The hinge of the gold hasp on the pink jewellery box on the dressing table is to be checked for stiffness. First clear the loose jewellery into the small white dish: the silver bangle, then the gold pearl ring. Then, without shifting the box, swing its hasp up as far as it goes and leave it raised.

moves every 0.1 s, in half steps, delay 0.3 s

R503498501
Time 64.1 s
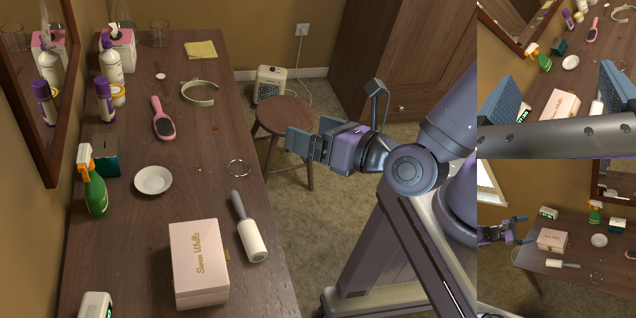C547 R536621384430526566571527565094e622521375

hold
R502500499
R499502503502500499500
R496506506503500497500
R494508507503500497500
R492510508504500494500
R490514513506500493500e475506502
R489518516506498493500e469508505
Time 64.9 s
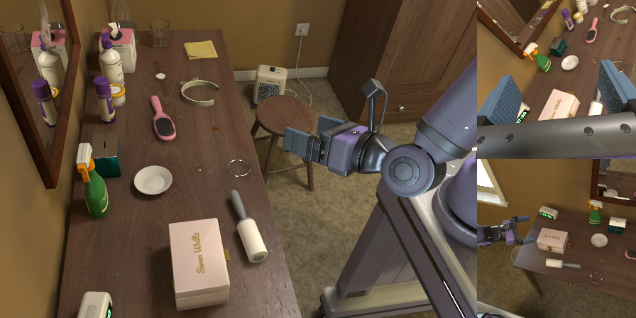C547 R535622385430526566571525565094e621521375

R487522516505498491500e467508504
R486526517506500489500e464510502
R484528522506500489500e459512505
R482532525506498489500e456514510
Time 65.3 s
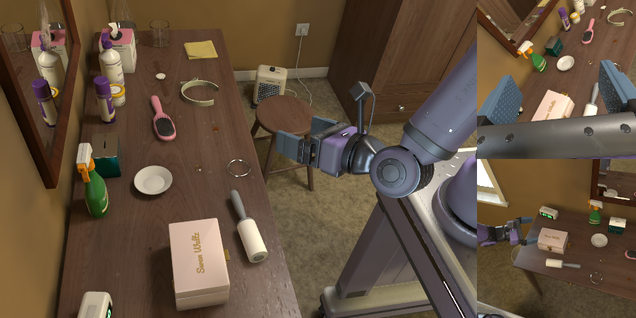C547 R532626387431527567572520567094e616523375

R483536527505498487500e454516514
R482540529506498484500e449518518
R484542533506498484500e449520522
R485546535504498483500e447522528
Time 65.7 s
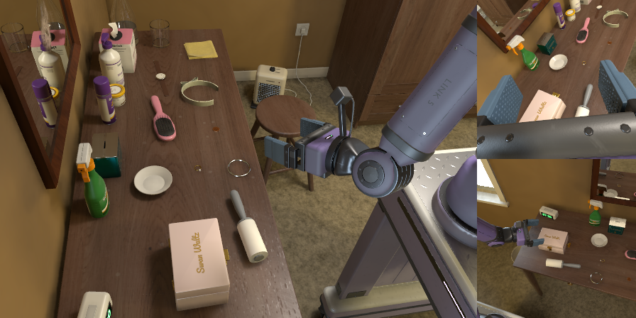C547 R528632392433530568573510568094e607525376

R484550538504500483500e445524535
R485552541503500481500e445528539
R488556542501498482500e446530547
R491558545499498483500e447532553
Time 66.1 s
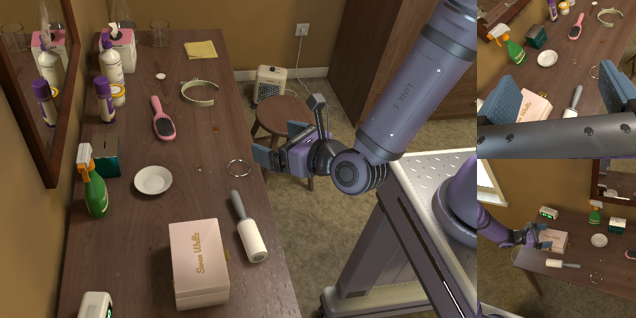C547 R524642399436535568573498569094e596530381

R494560546498498481500e452534560
R494562546498498481500e454538566
R496564547497498482500e457540573
R501564548493498483500e464542579
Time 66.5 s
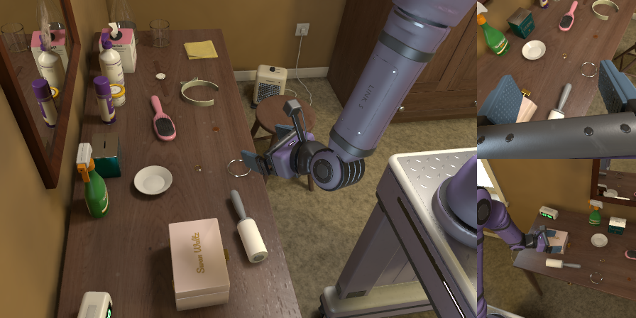C547 R521655408441543569571488569094e584536391

R503560547492498486500e472542582
R505558546492498486500e477544584
R506560545492498486500e482546589
R508558544491498489500e490548592
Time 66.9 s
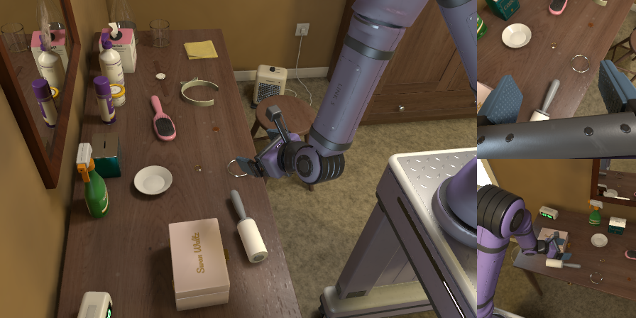C547 R520669419447553566568480571094e574545406

R508554543490498491500e498548592
R509552540490498491500e505548592
R510548539488498492500e511550591
R512544538489500494500e519548590
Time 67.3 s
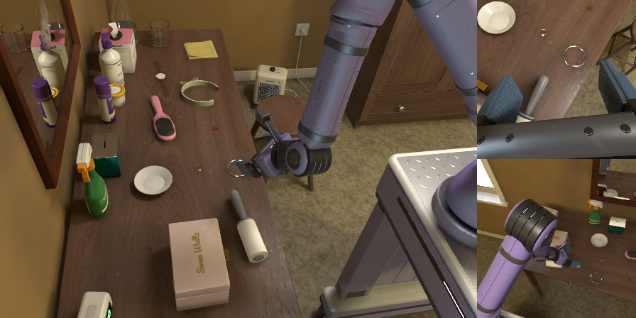C547 R521683429452562562565478573094e570555425

R512540538488500497500e524550586
R511538535488500498500e529550583
R512534532489500500500e532548578
R512530532489500500500e536546574
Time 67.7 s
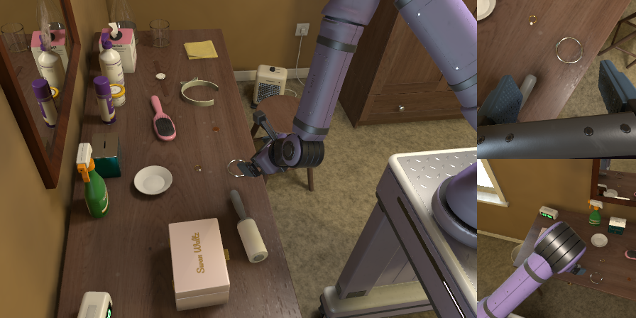C547 R523694438455570556563480575094e573566445

R510526533490500502500e541544569
R509522531491502504500e541544565
R510520528493502503500e542542558
R509516526493502503500e543540553
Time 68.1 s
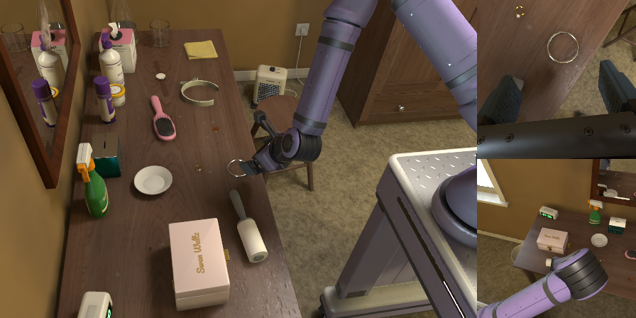C547 R525703446456575550563486576094e580576463

R509512526493502503500e542536547
R508510525495502504500e542532541
R507508521495502504500e537530536
R506506519495502504500e535528531
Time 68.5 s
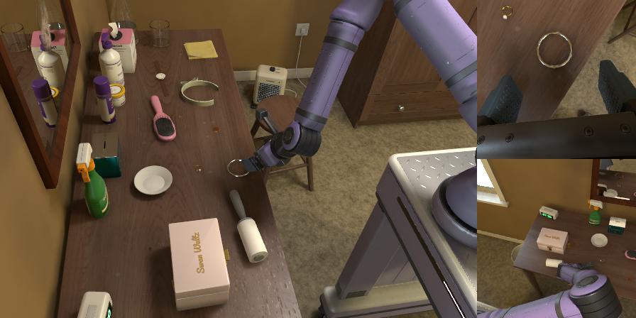C547 R526708452455577546564492576094e589585476

R507506517495500504500e532524528
R506504513497500503500e527520521
R506500513499502503500e522516516
R504500509499502503500e516512513
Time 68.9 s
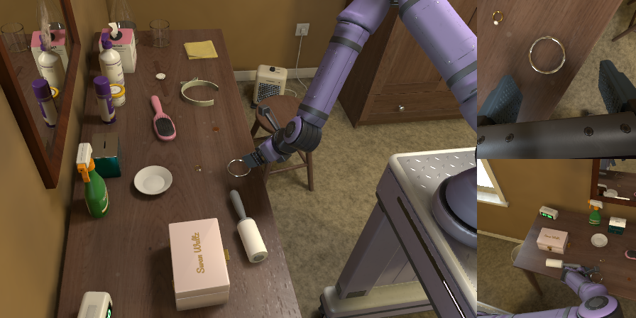C547 R528710457454577543566497575094e597592484

R505498507e512508508
R503498501e507504506
hold
hold
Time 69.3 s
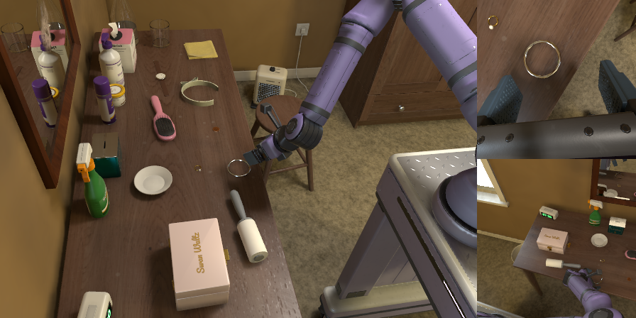C547 R528711460453577542566499575094e602595488

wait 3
R504494498
hold
hold
R500500500500500500460
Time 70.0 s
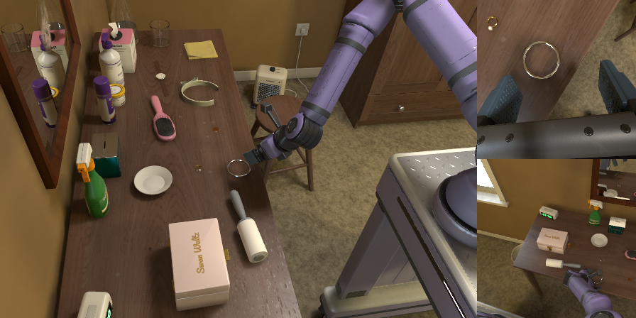C547 R528712461453577542566500575094e603596488

R487518510500500500460
R473536523500500500460
R465546530500500500470
R465548530e484550509
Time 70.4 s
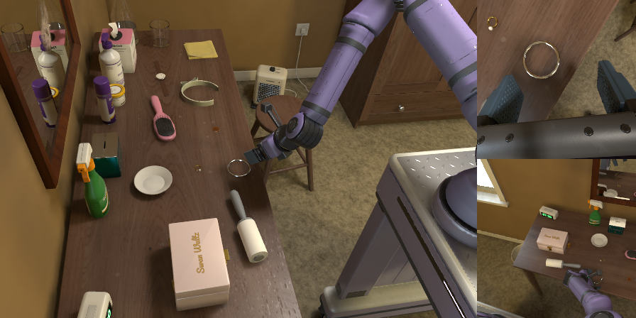C547 R528711461453577542566500575080e603596488

R473546523
R483542516
R492532508
R498526501
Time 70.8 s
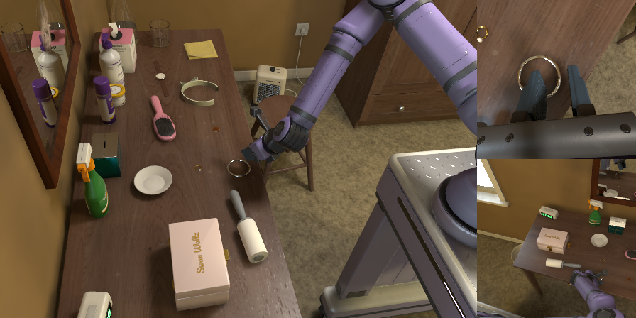C547 R521721467453577542566500575028e599605489

R500514500
R502502499
hold
hold
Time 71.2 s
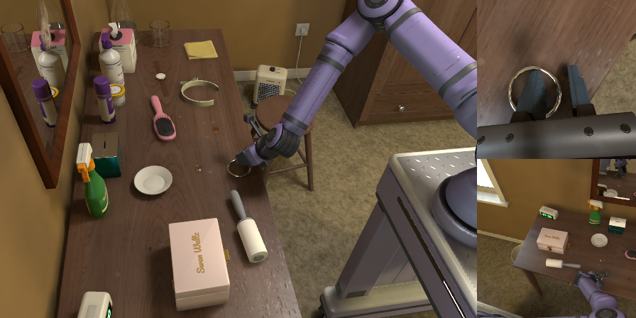C547 R518729469453577542566500575028e596612490

R502498499500500500472
hold
hold
hold
hold
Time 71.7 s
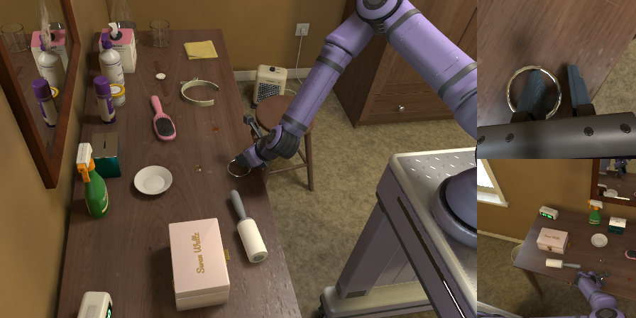C547 R518730469453578542566499575019e596612490

hold
R502478499
R501456497e513468499
R491436493501500502500
R475428487
R448438475
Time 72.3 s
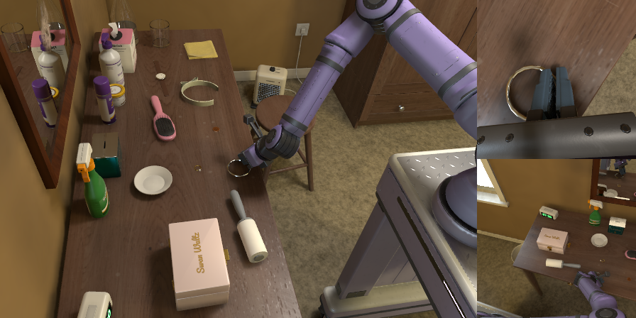C547 R518729469453577542566499575005e596611490

R425456463e447478464
R408476455501500502500e434504463
R407490455e429516461
R406496454e427522457
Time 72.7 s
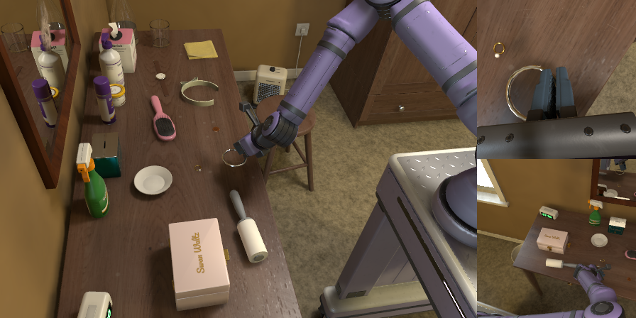C547 R512715467452577542566500575005e594600485

R408496453501500502500e431524456
R408496455e434524454
R411498456501500502500e436526453
R419496459e443526455
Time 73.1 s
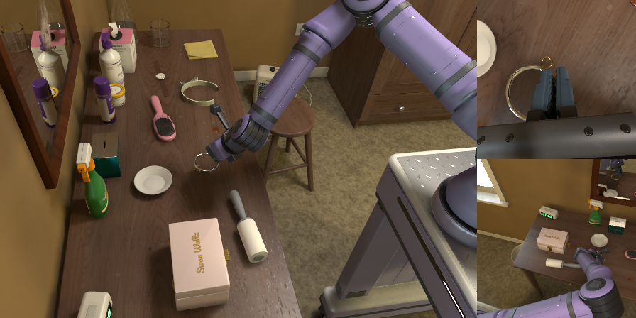C547 R491713457452577543566500575005e579602476

R428496466501500502500e452524460
R439496470e460522463
R450496476e468518470
R471496484
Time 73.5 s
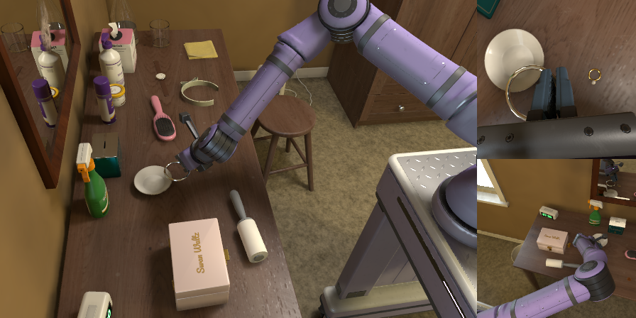C547 R472713448452576543567500575005e565608466

hold
hold
hold
R488516514
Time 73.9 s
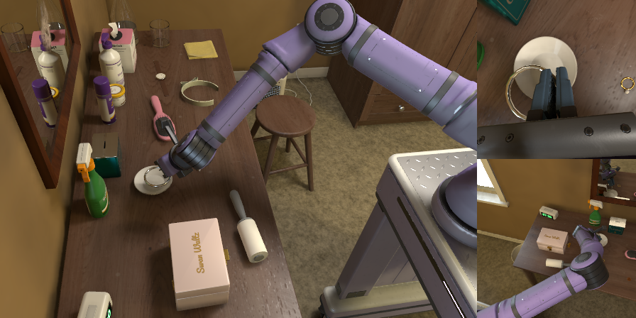C547 R461713443451576543567500575005e558611460

R474534526
R474542525
R483538516e490542498
R491532510e494538501
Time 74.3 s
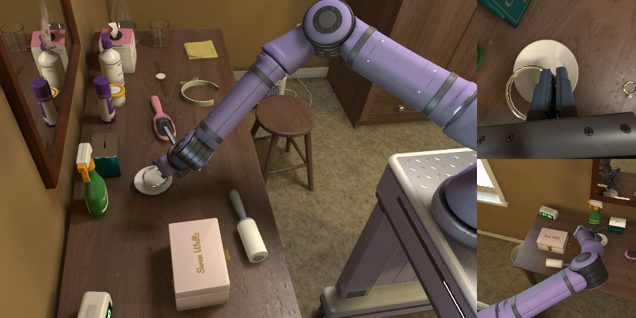C547 R459716445451576543567500575005e558613460

R498526505
R502512499
hold
R502496499
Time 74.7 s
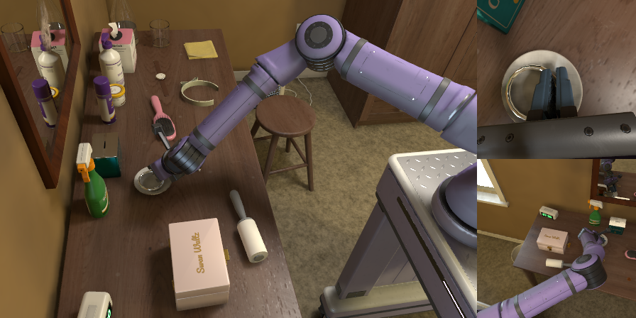C547 R455724449451576543567500575005e555622459

hold
hold
hold
R501496497500500500510
R501496497500500500508
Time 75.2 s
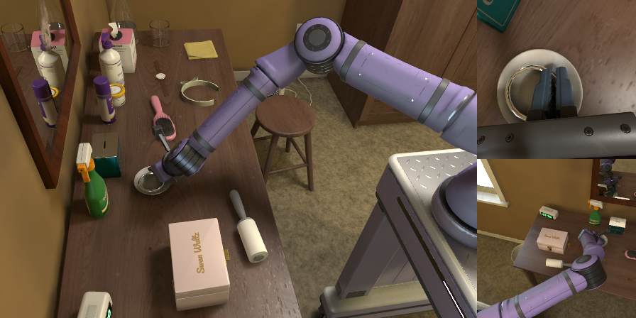C547 R455726449451576543567500575005e555623459

hold
hold
hold
hold
R502478499
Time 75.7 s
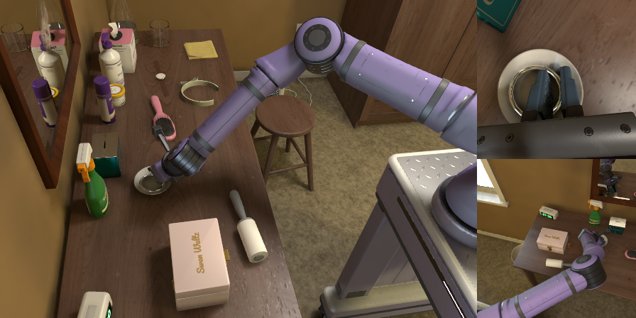C547 R455725449451576543567500575013e555623459

R504458500
R513442501501502502500e515460509
R527436501500504500500e522452516
R553448506500504500500e533448525
R577466506500506500500e542452532
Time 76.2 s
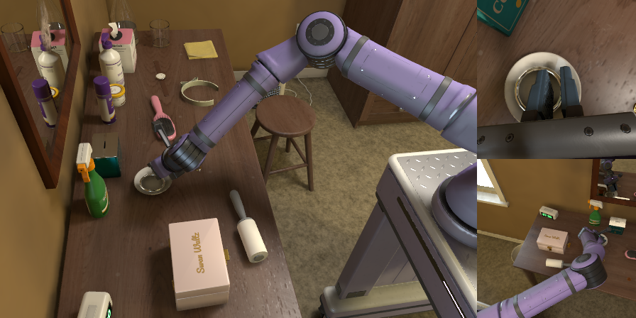C547 R455720449451576543567500575013e556619459

R592490510500506500500e544466536
R591506509500504500500e541480535
R585512509500504500500e538488532
R572512506500504500500e531494526
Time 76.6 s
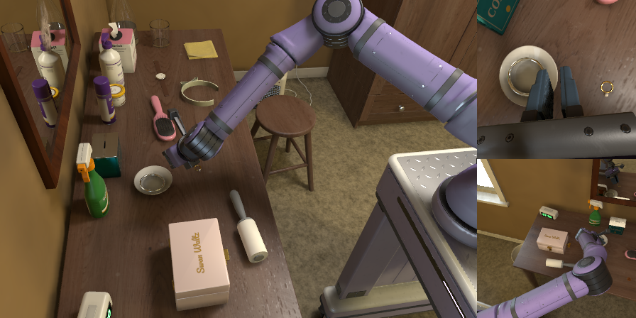C547 R468711450453576545569500572013e563609464

R563510505e527496521
R553506506500502500500e522496516
R532502504e513498510
hold
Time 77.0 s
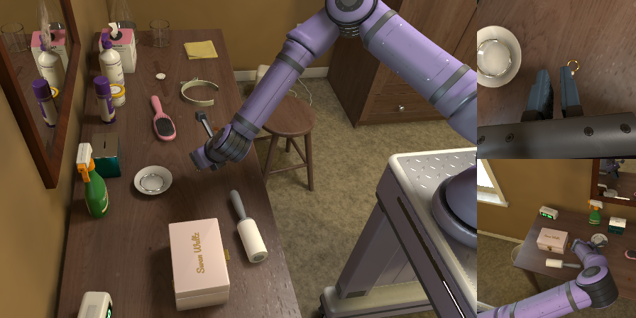C547 R485714452454575547571501570013e571605471

hold
hold
R487514514500500500526
R471530530
R467538534e485542500
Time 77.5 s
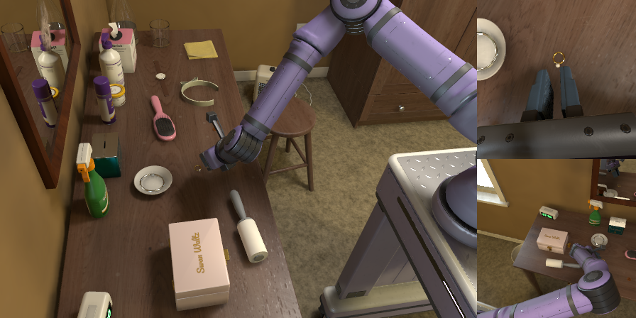C547 R490715453454576547572501570013e574605474

R469536533502502499500e487544501
R477536527
R484536518
R492530508
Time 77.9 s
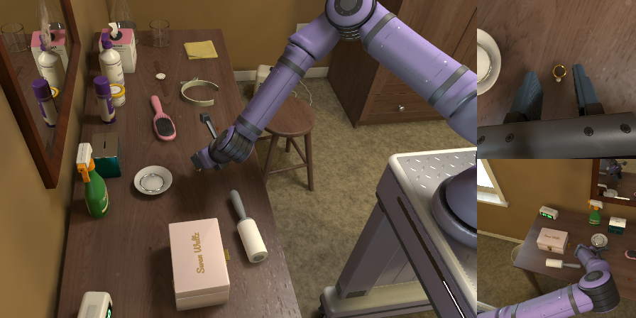C547 R485721458454576547572500570039e572610474

R498522501
R502510499
R502502499
hold
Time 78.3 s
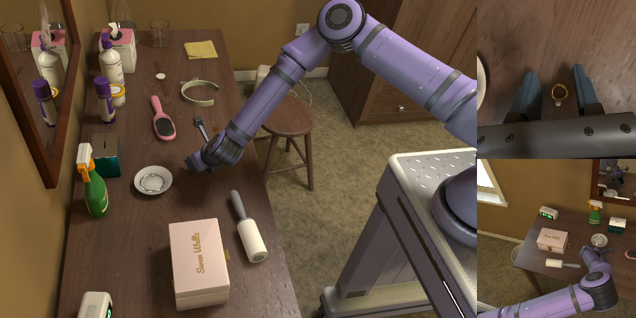C547 R481729463455576548573499569039e570618473

hold
R502502499498500501461
hold
hold
hold
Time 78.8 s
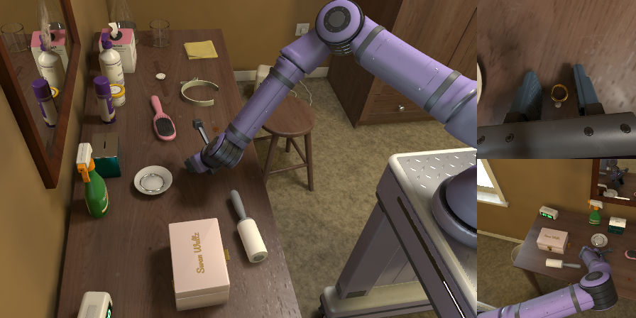C547 R481730463455575548572499569039e569619473

hold
hold
R502484499500496500500
R501466497501492502500e513478505
R495446493501488502500e516462506
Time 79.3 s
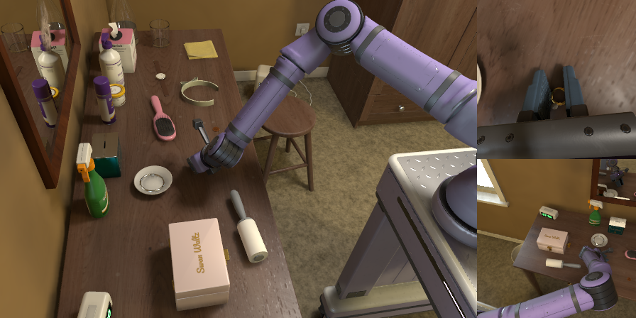C547 R481730463455576548572499569019e569618473

R486436487500484500500e513452499
R465438469500478500500e498458486
R448452455501472502500
R437472445501470502500
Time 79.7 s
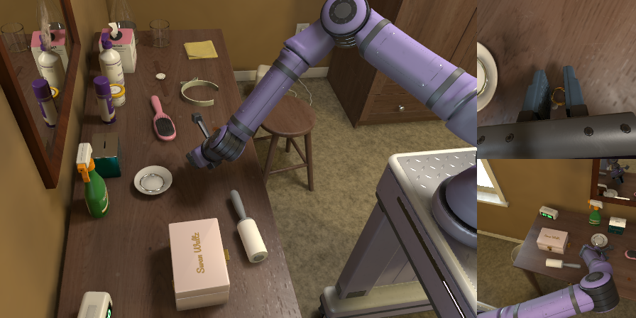C547 R480722462452575545567500574019e571614474

R434486444501472502500e467506469
R440496447501476502500e467516473
R448498455501480502500
R454498459501484502500
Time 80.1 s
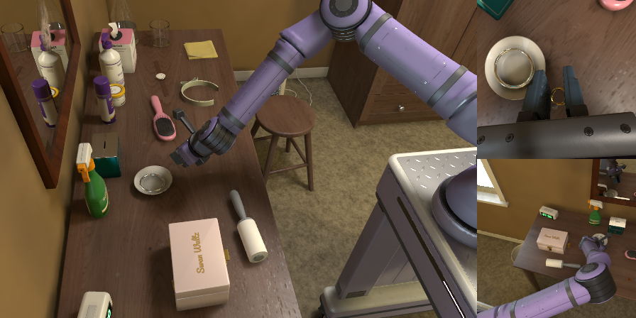C547 R468714452443575534551500586019e568607469

R464498468501490502500
R480498480
hold
hold
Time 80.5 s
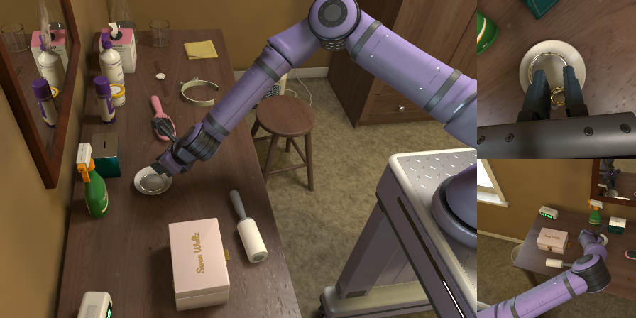C547 R456714443439574526539500592019e561610462

R502496499
R500500500
R488518503
R478538505e484546494
R477544503
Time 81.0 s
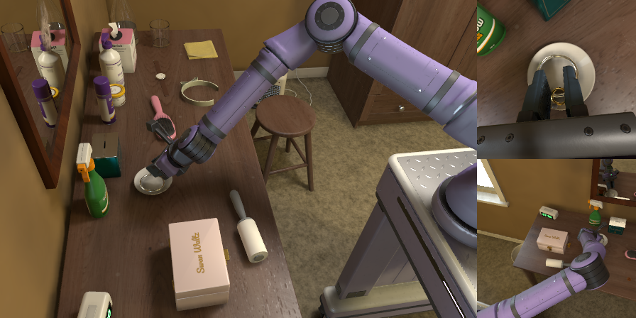C547 R454714441438574526538500593019e559610460

R484540503
R494532501
R500526500
R502512499
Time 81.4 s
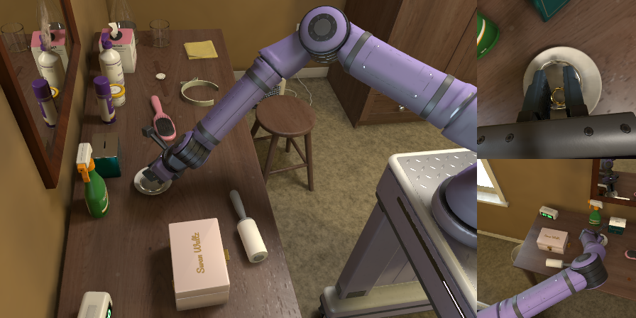C547 R450722442438574526538500593019e556618459

hold
hold
R501498497500500500512
hold
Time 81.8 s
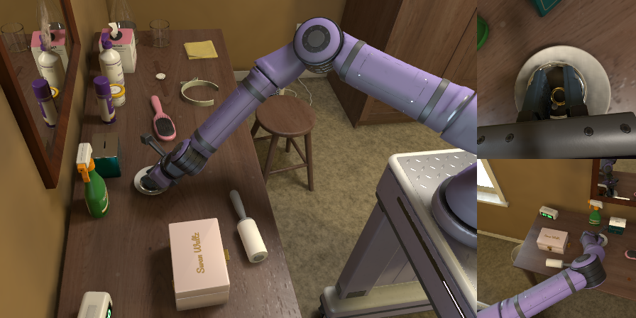C547 R449728443438574526538500593019e555623458

hold
hold
hold
hold
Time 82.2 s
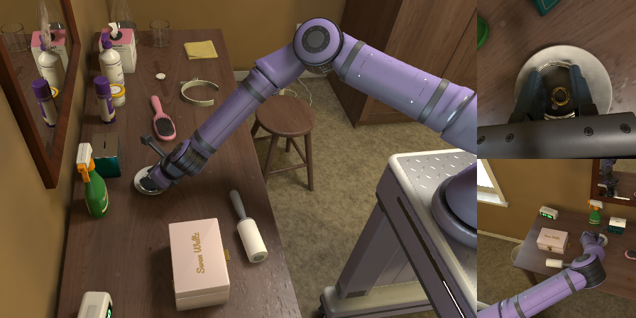C547 R449728443438574526538500593031e554623458

R502474499500498500500e507486506
R506452498500496500500
R514432492499492498500
R527424477498490496500
R551428463500488496500e528424510
R571446447500486496500e535436515
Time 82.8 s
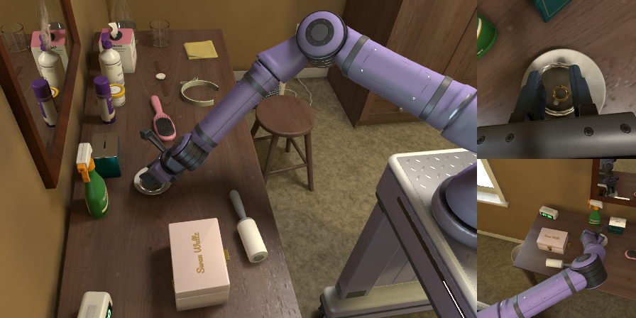C547 R450722442438574524536500593031e556619459

R582464438500484496500e532446514
R589476433499482494500e529454511
R591482432499482494500e529460511
R591482432499482494500e526464509
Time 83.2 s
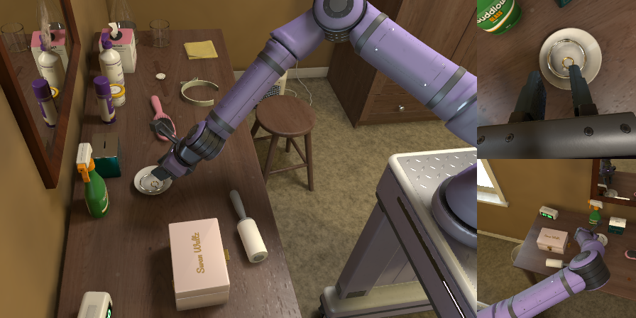C547 R462708433438576518527499596031e562603461

R592482430499480492500e524464505
R591482432499480492500
R591484432499480494500
R592484432499480494500
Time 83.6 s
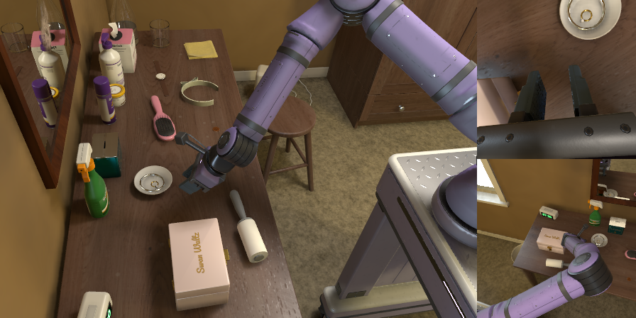C547 R481704419440579509513498599031e568594463

R591490428499482494500e509480496
R584500427499482494500e498496496
R571520423499484494500e480520494
R559538420498486494500e462544488
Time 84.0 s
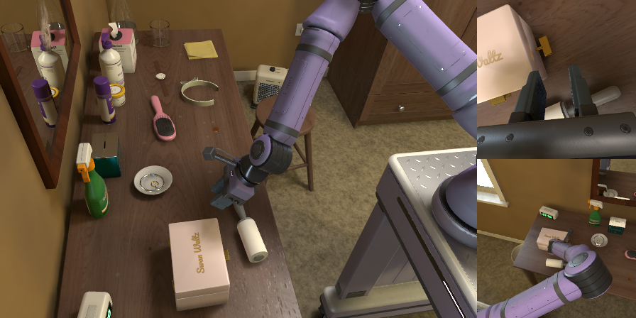C547 R501701404443582500498498600031e573586463

R539552429498488494500e452560486
R522558440498490496500e452566484
R512554453499492498500e458564483
R508544464501494497500e468552486
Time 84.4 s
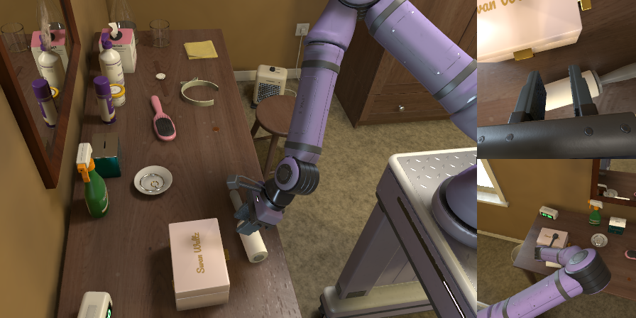C547 R515707388447585493487500599031e569590462

R506524478e480532489
R502506490e494510496
hold
R500498500
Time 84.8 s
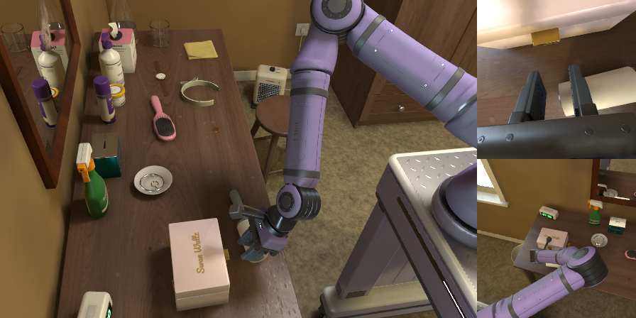C547 R517718379449586490481500598031e560603458

hold
R502498499
R492506497499500503500
R478520494499498503500
R467530495498498505500
R466530493498498505500
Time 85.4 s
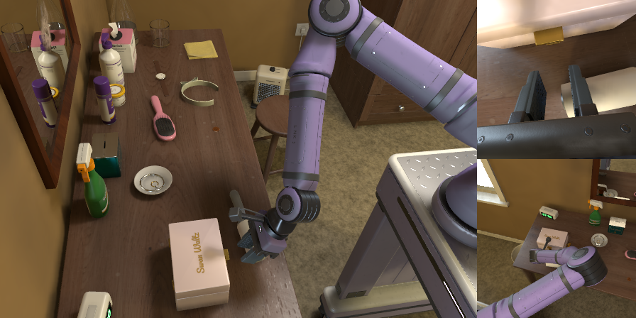C547 R517718378449586491481500598031e559605458

R473524494
R481518495
R489512496
R497504497
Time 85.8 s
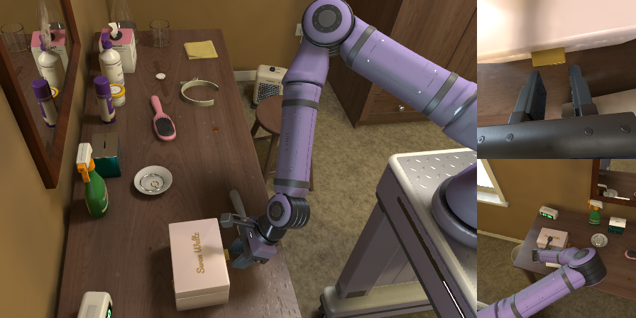C547 R510724377447584489480501598031e556612457

hold
hold
hold
R502498499501500502469
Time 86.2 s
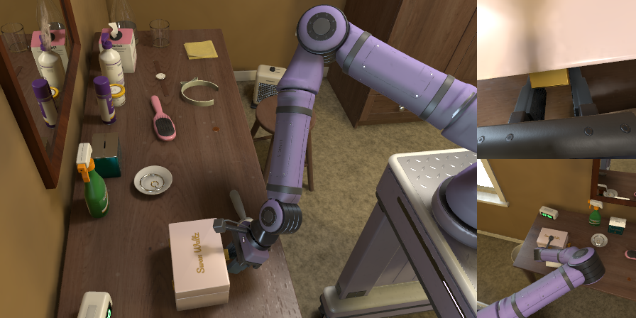C547 R507728377447584489480501598031e554615456

hold
hold
hold
hold
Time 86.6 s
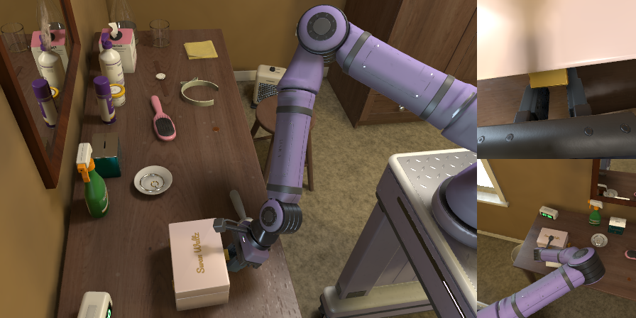C547 R507728377446584489480500598018e554615456

hold
R506498499502500484500
R511496500506498469500e481430445
R513494499506498465500
R513494501508500464500
R513494499508500464500e478428414
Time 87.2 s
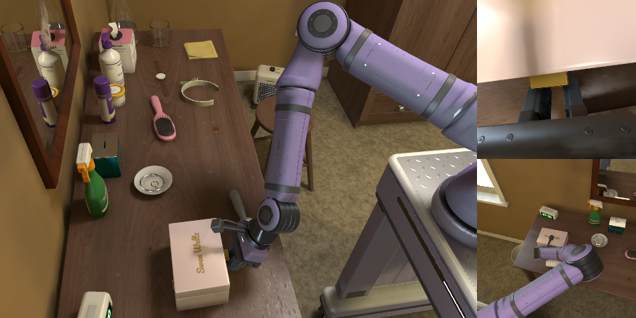C547 R508727377453588490480501598018e553612454

R511492500506500465500e486452436
R509490500506500465500e490476461
R509490500507500466500
R507488501506500465500
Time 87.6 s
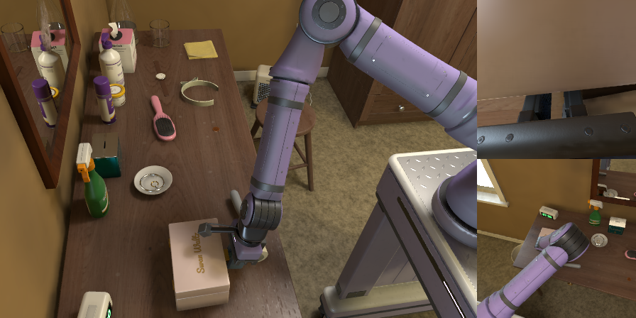C547 R510726378478597495480501598018e549595437

R507488501508500464500
R506488499508500464500
R507490497506498465500
R506492499503498477500
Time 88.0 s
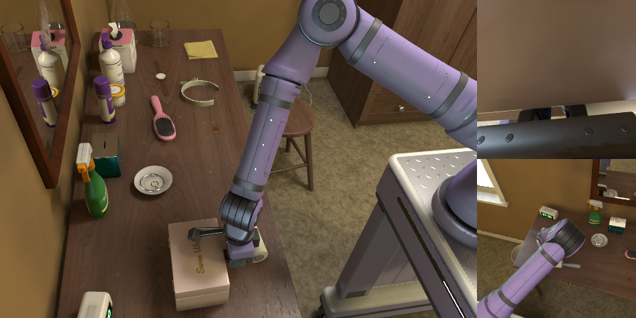C547 R512724378504600500481501598018e547593433

hold
hold
hold
hold
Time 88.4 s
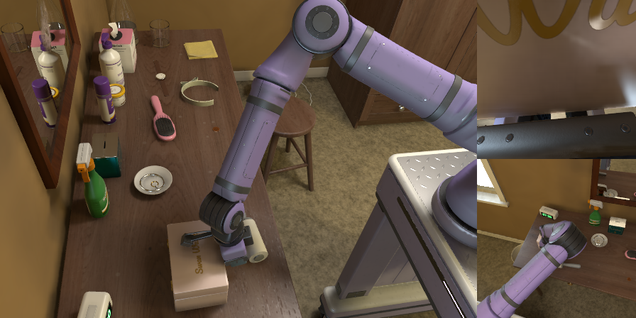C547 R513723378523597503481501598018e546599434

R502500499500500500511
hold
R502498499
hold
R502498499
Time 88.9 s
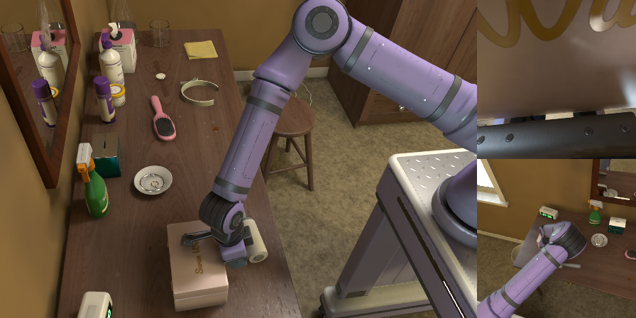C547 R513723378523597503481501598029e546600434

R502502499497500514500
R499504498494500531500
R499504498494500537500
R499504498494500537500e508458479
R499502498494500535500
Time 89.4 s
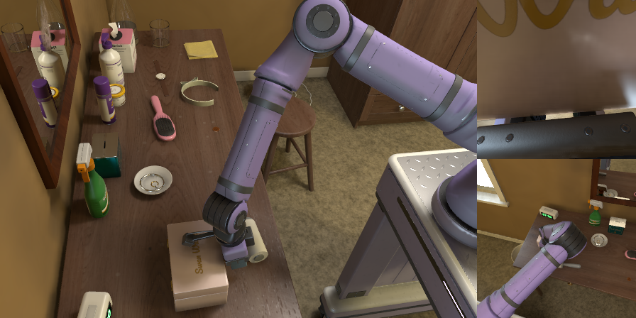C547 R512724378516599502481501598029e546599434

R499502498493500534500
R498502496494500531500e505504517
R499502498494500531500e514546572
R496502502493500534500e518566592
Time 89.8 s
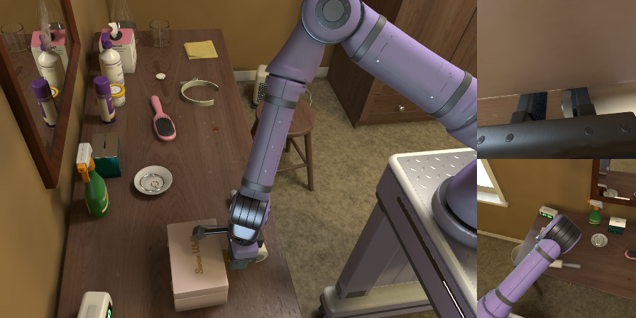C547 R512725378489599497480501598029e548589430

R493500499492500536500e521574589
R493500499493500538500e524584586
R493498499493500540500
R495496498495500533500
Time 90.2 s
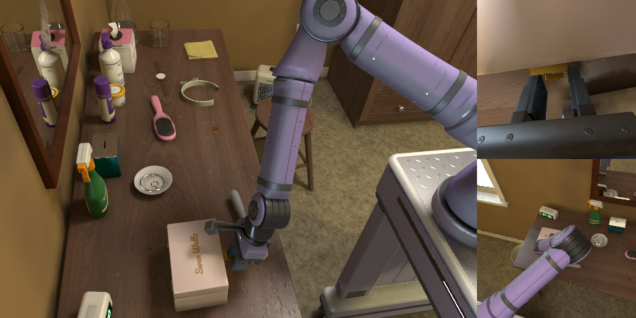C547 R511726377466594492480501598029e550595440

hold
R499498498500500504500
hold
hold
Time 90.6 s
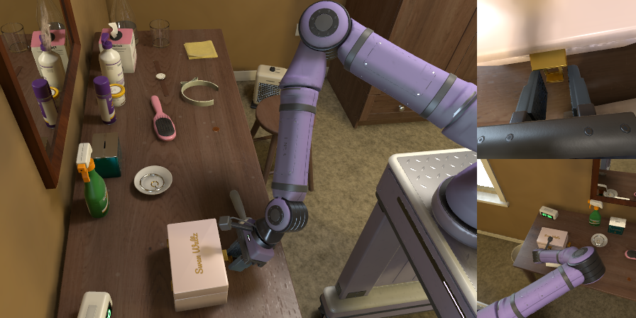C547 R510726377444582488480501598029e555612456

hold
R502498499500500500472
hold
hold
hold
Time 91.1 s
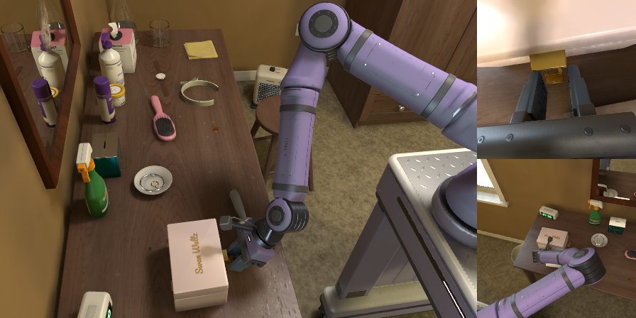C547 R509726377444582488480500598029e555613457

hold
hold
R506496499503500486500
R511494500507500471500
R511492500509498466500
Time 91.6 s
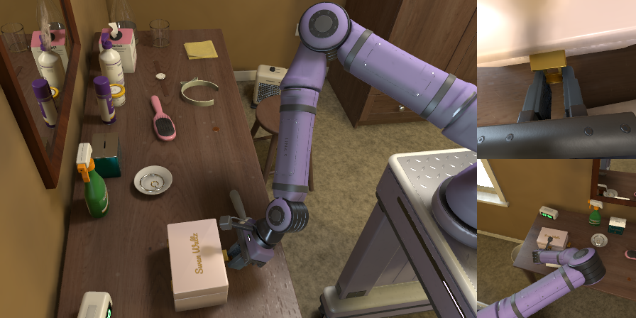C547 R509726377444582488480500598018e555613457

R511490500507498466500e481416421
R511488500506500465500e483418411
R509486500509500466500e483426405
R504486500508500468500e488450427
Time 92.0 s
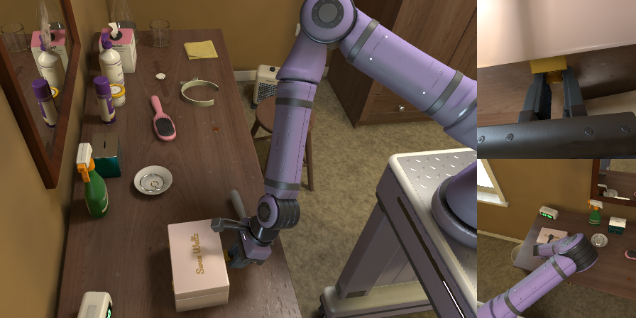C547 R511725377461592492479500598018e552601447

R504486498508500468500e493478459
R504486500507500466500e493502490
R504486498505500467500
R504490498504500479500
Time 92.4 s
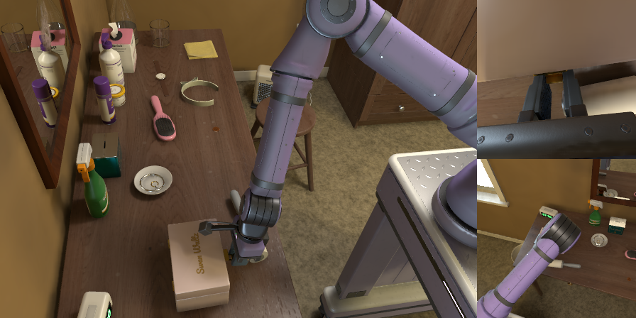C547 R512722378485599497480500598018e549586430

R502496499500500491500
hold
R502498499
R501496497500500500518
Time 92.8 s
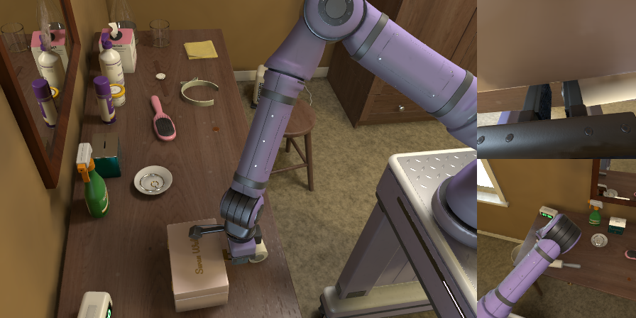C547 R513720378504600501480500598018e548588430

hold
R502498499
hold
R502498499499500503500
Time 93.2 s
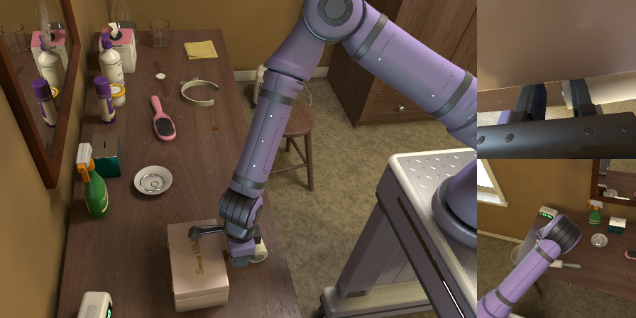C547 R513720377504600501480500598036e548589430

R500502500498500516500
R497508499495500528500
R501506497494498522500
hold
hold
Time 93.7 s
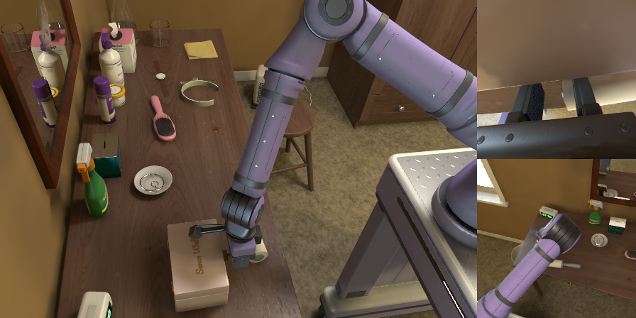C547 R512721378499600500480500598036e548587428

hold
R520482502500500504540
R538468507498502510540
R541460509496502517540e531458515
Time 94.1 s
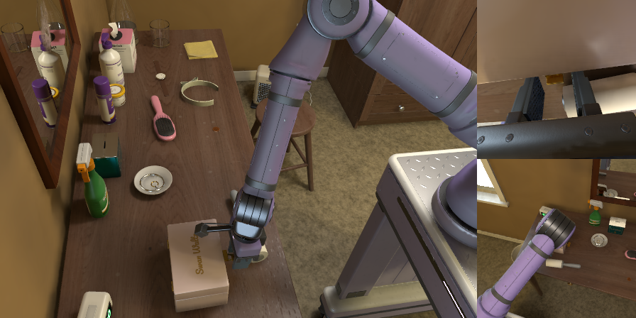C547 R512722378490599497479501598036e548584425

R534460509495500524529e535482555
R531458506496500530500e539502585
R528454505494500535500e544524607
R523450503492500536500e547532608
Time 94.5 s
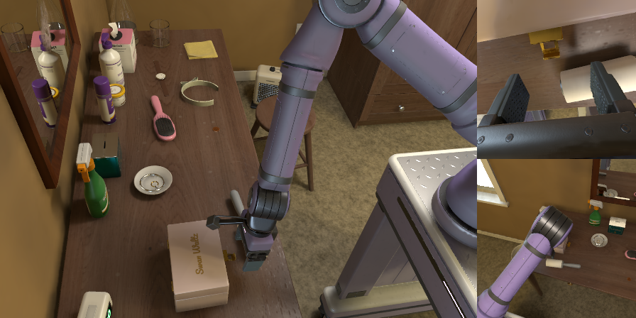C547 R518717379482598496480501598084e553577426

R523446503492500536500e547532593
R524444505494500535500
R526444504494500531500
R520458502496500521500
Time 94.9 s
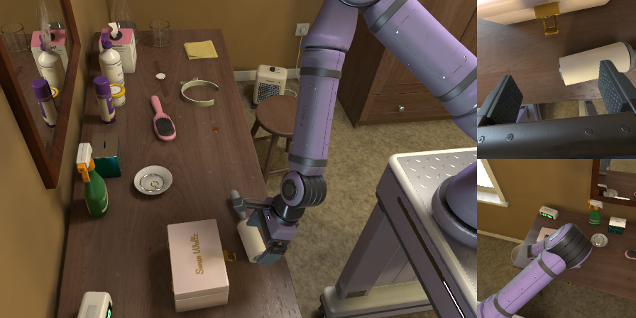C547 R524707380459591491480500598094e562580446

R512480502
hold
hold
hold
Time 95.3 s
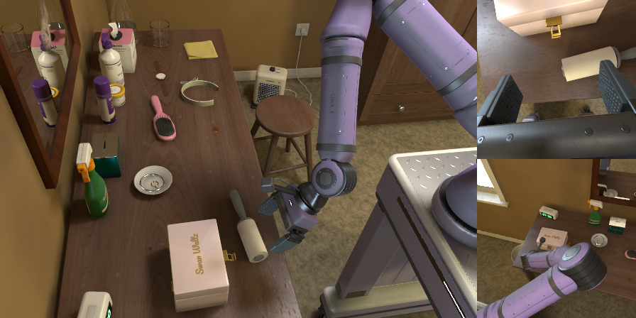C547 R529696381440579488480500598094e571582459

hold
hold
R501500497
hold
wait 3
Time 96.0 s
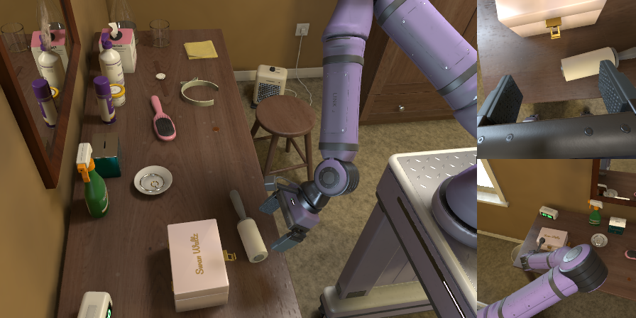C547 R529696381440579488480500598094e571582459

hold
hold
hold
hold
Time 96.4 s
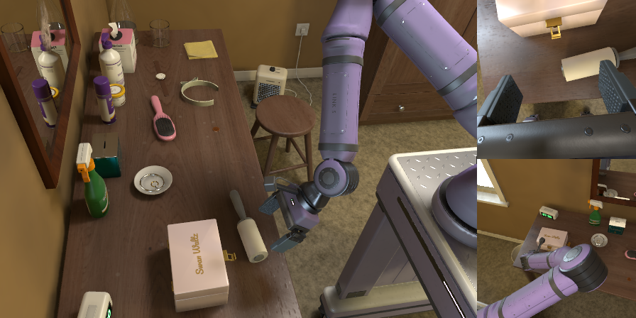C547 R529696381440579488480500598094e571582459

hold
hold
hold
hold
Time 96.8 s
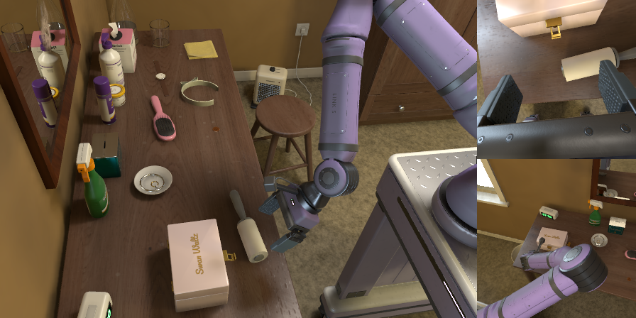C547 R529696381440579488480500598094e571582459

done
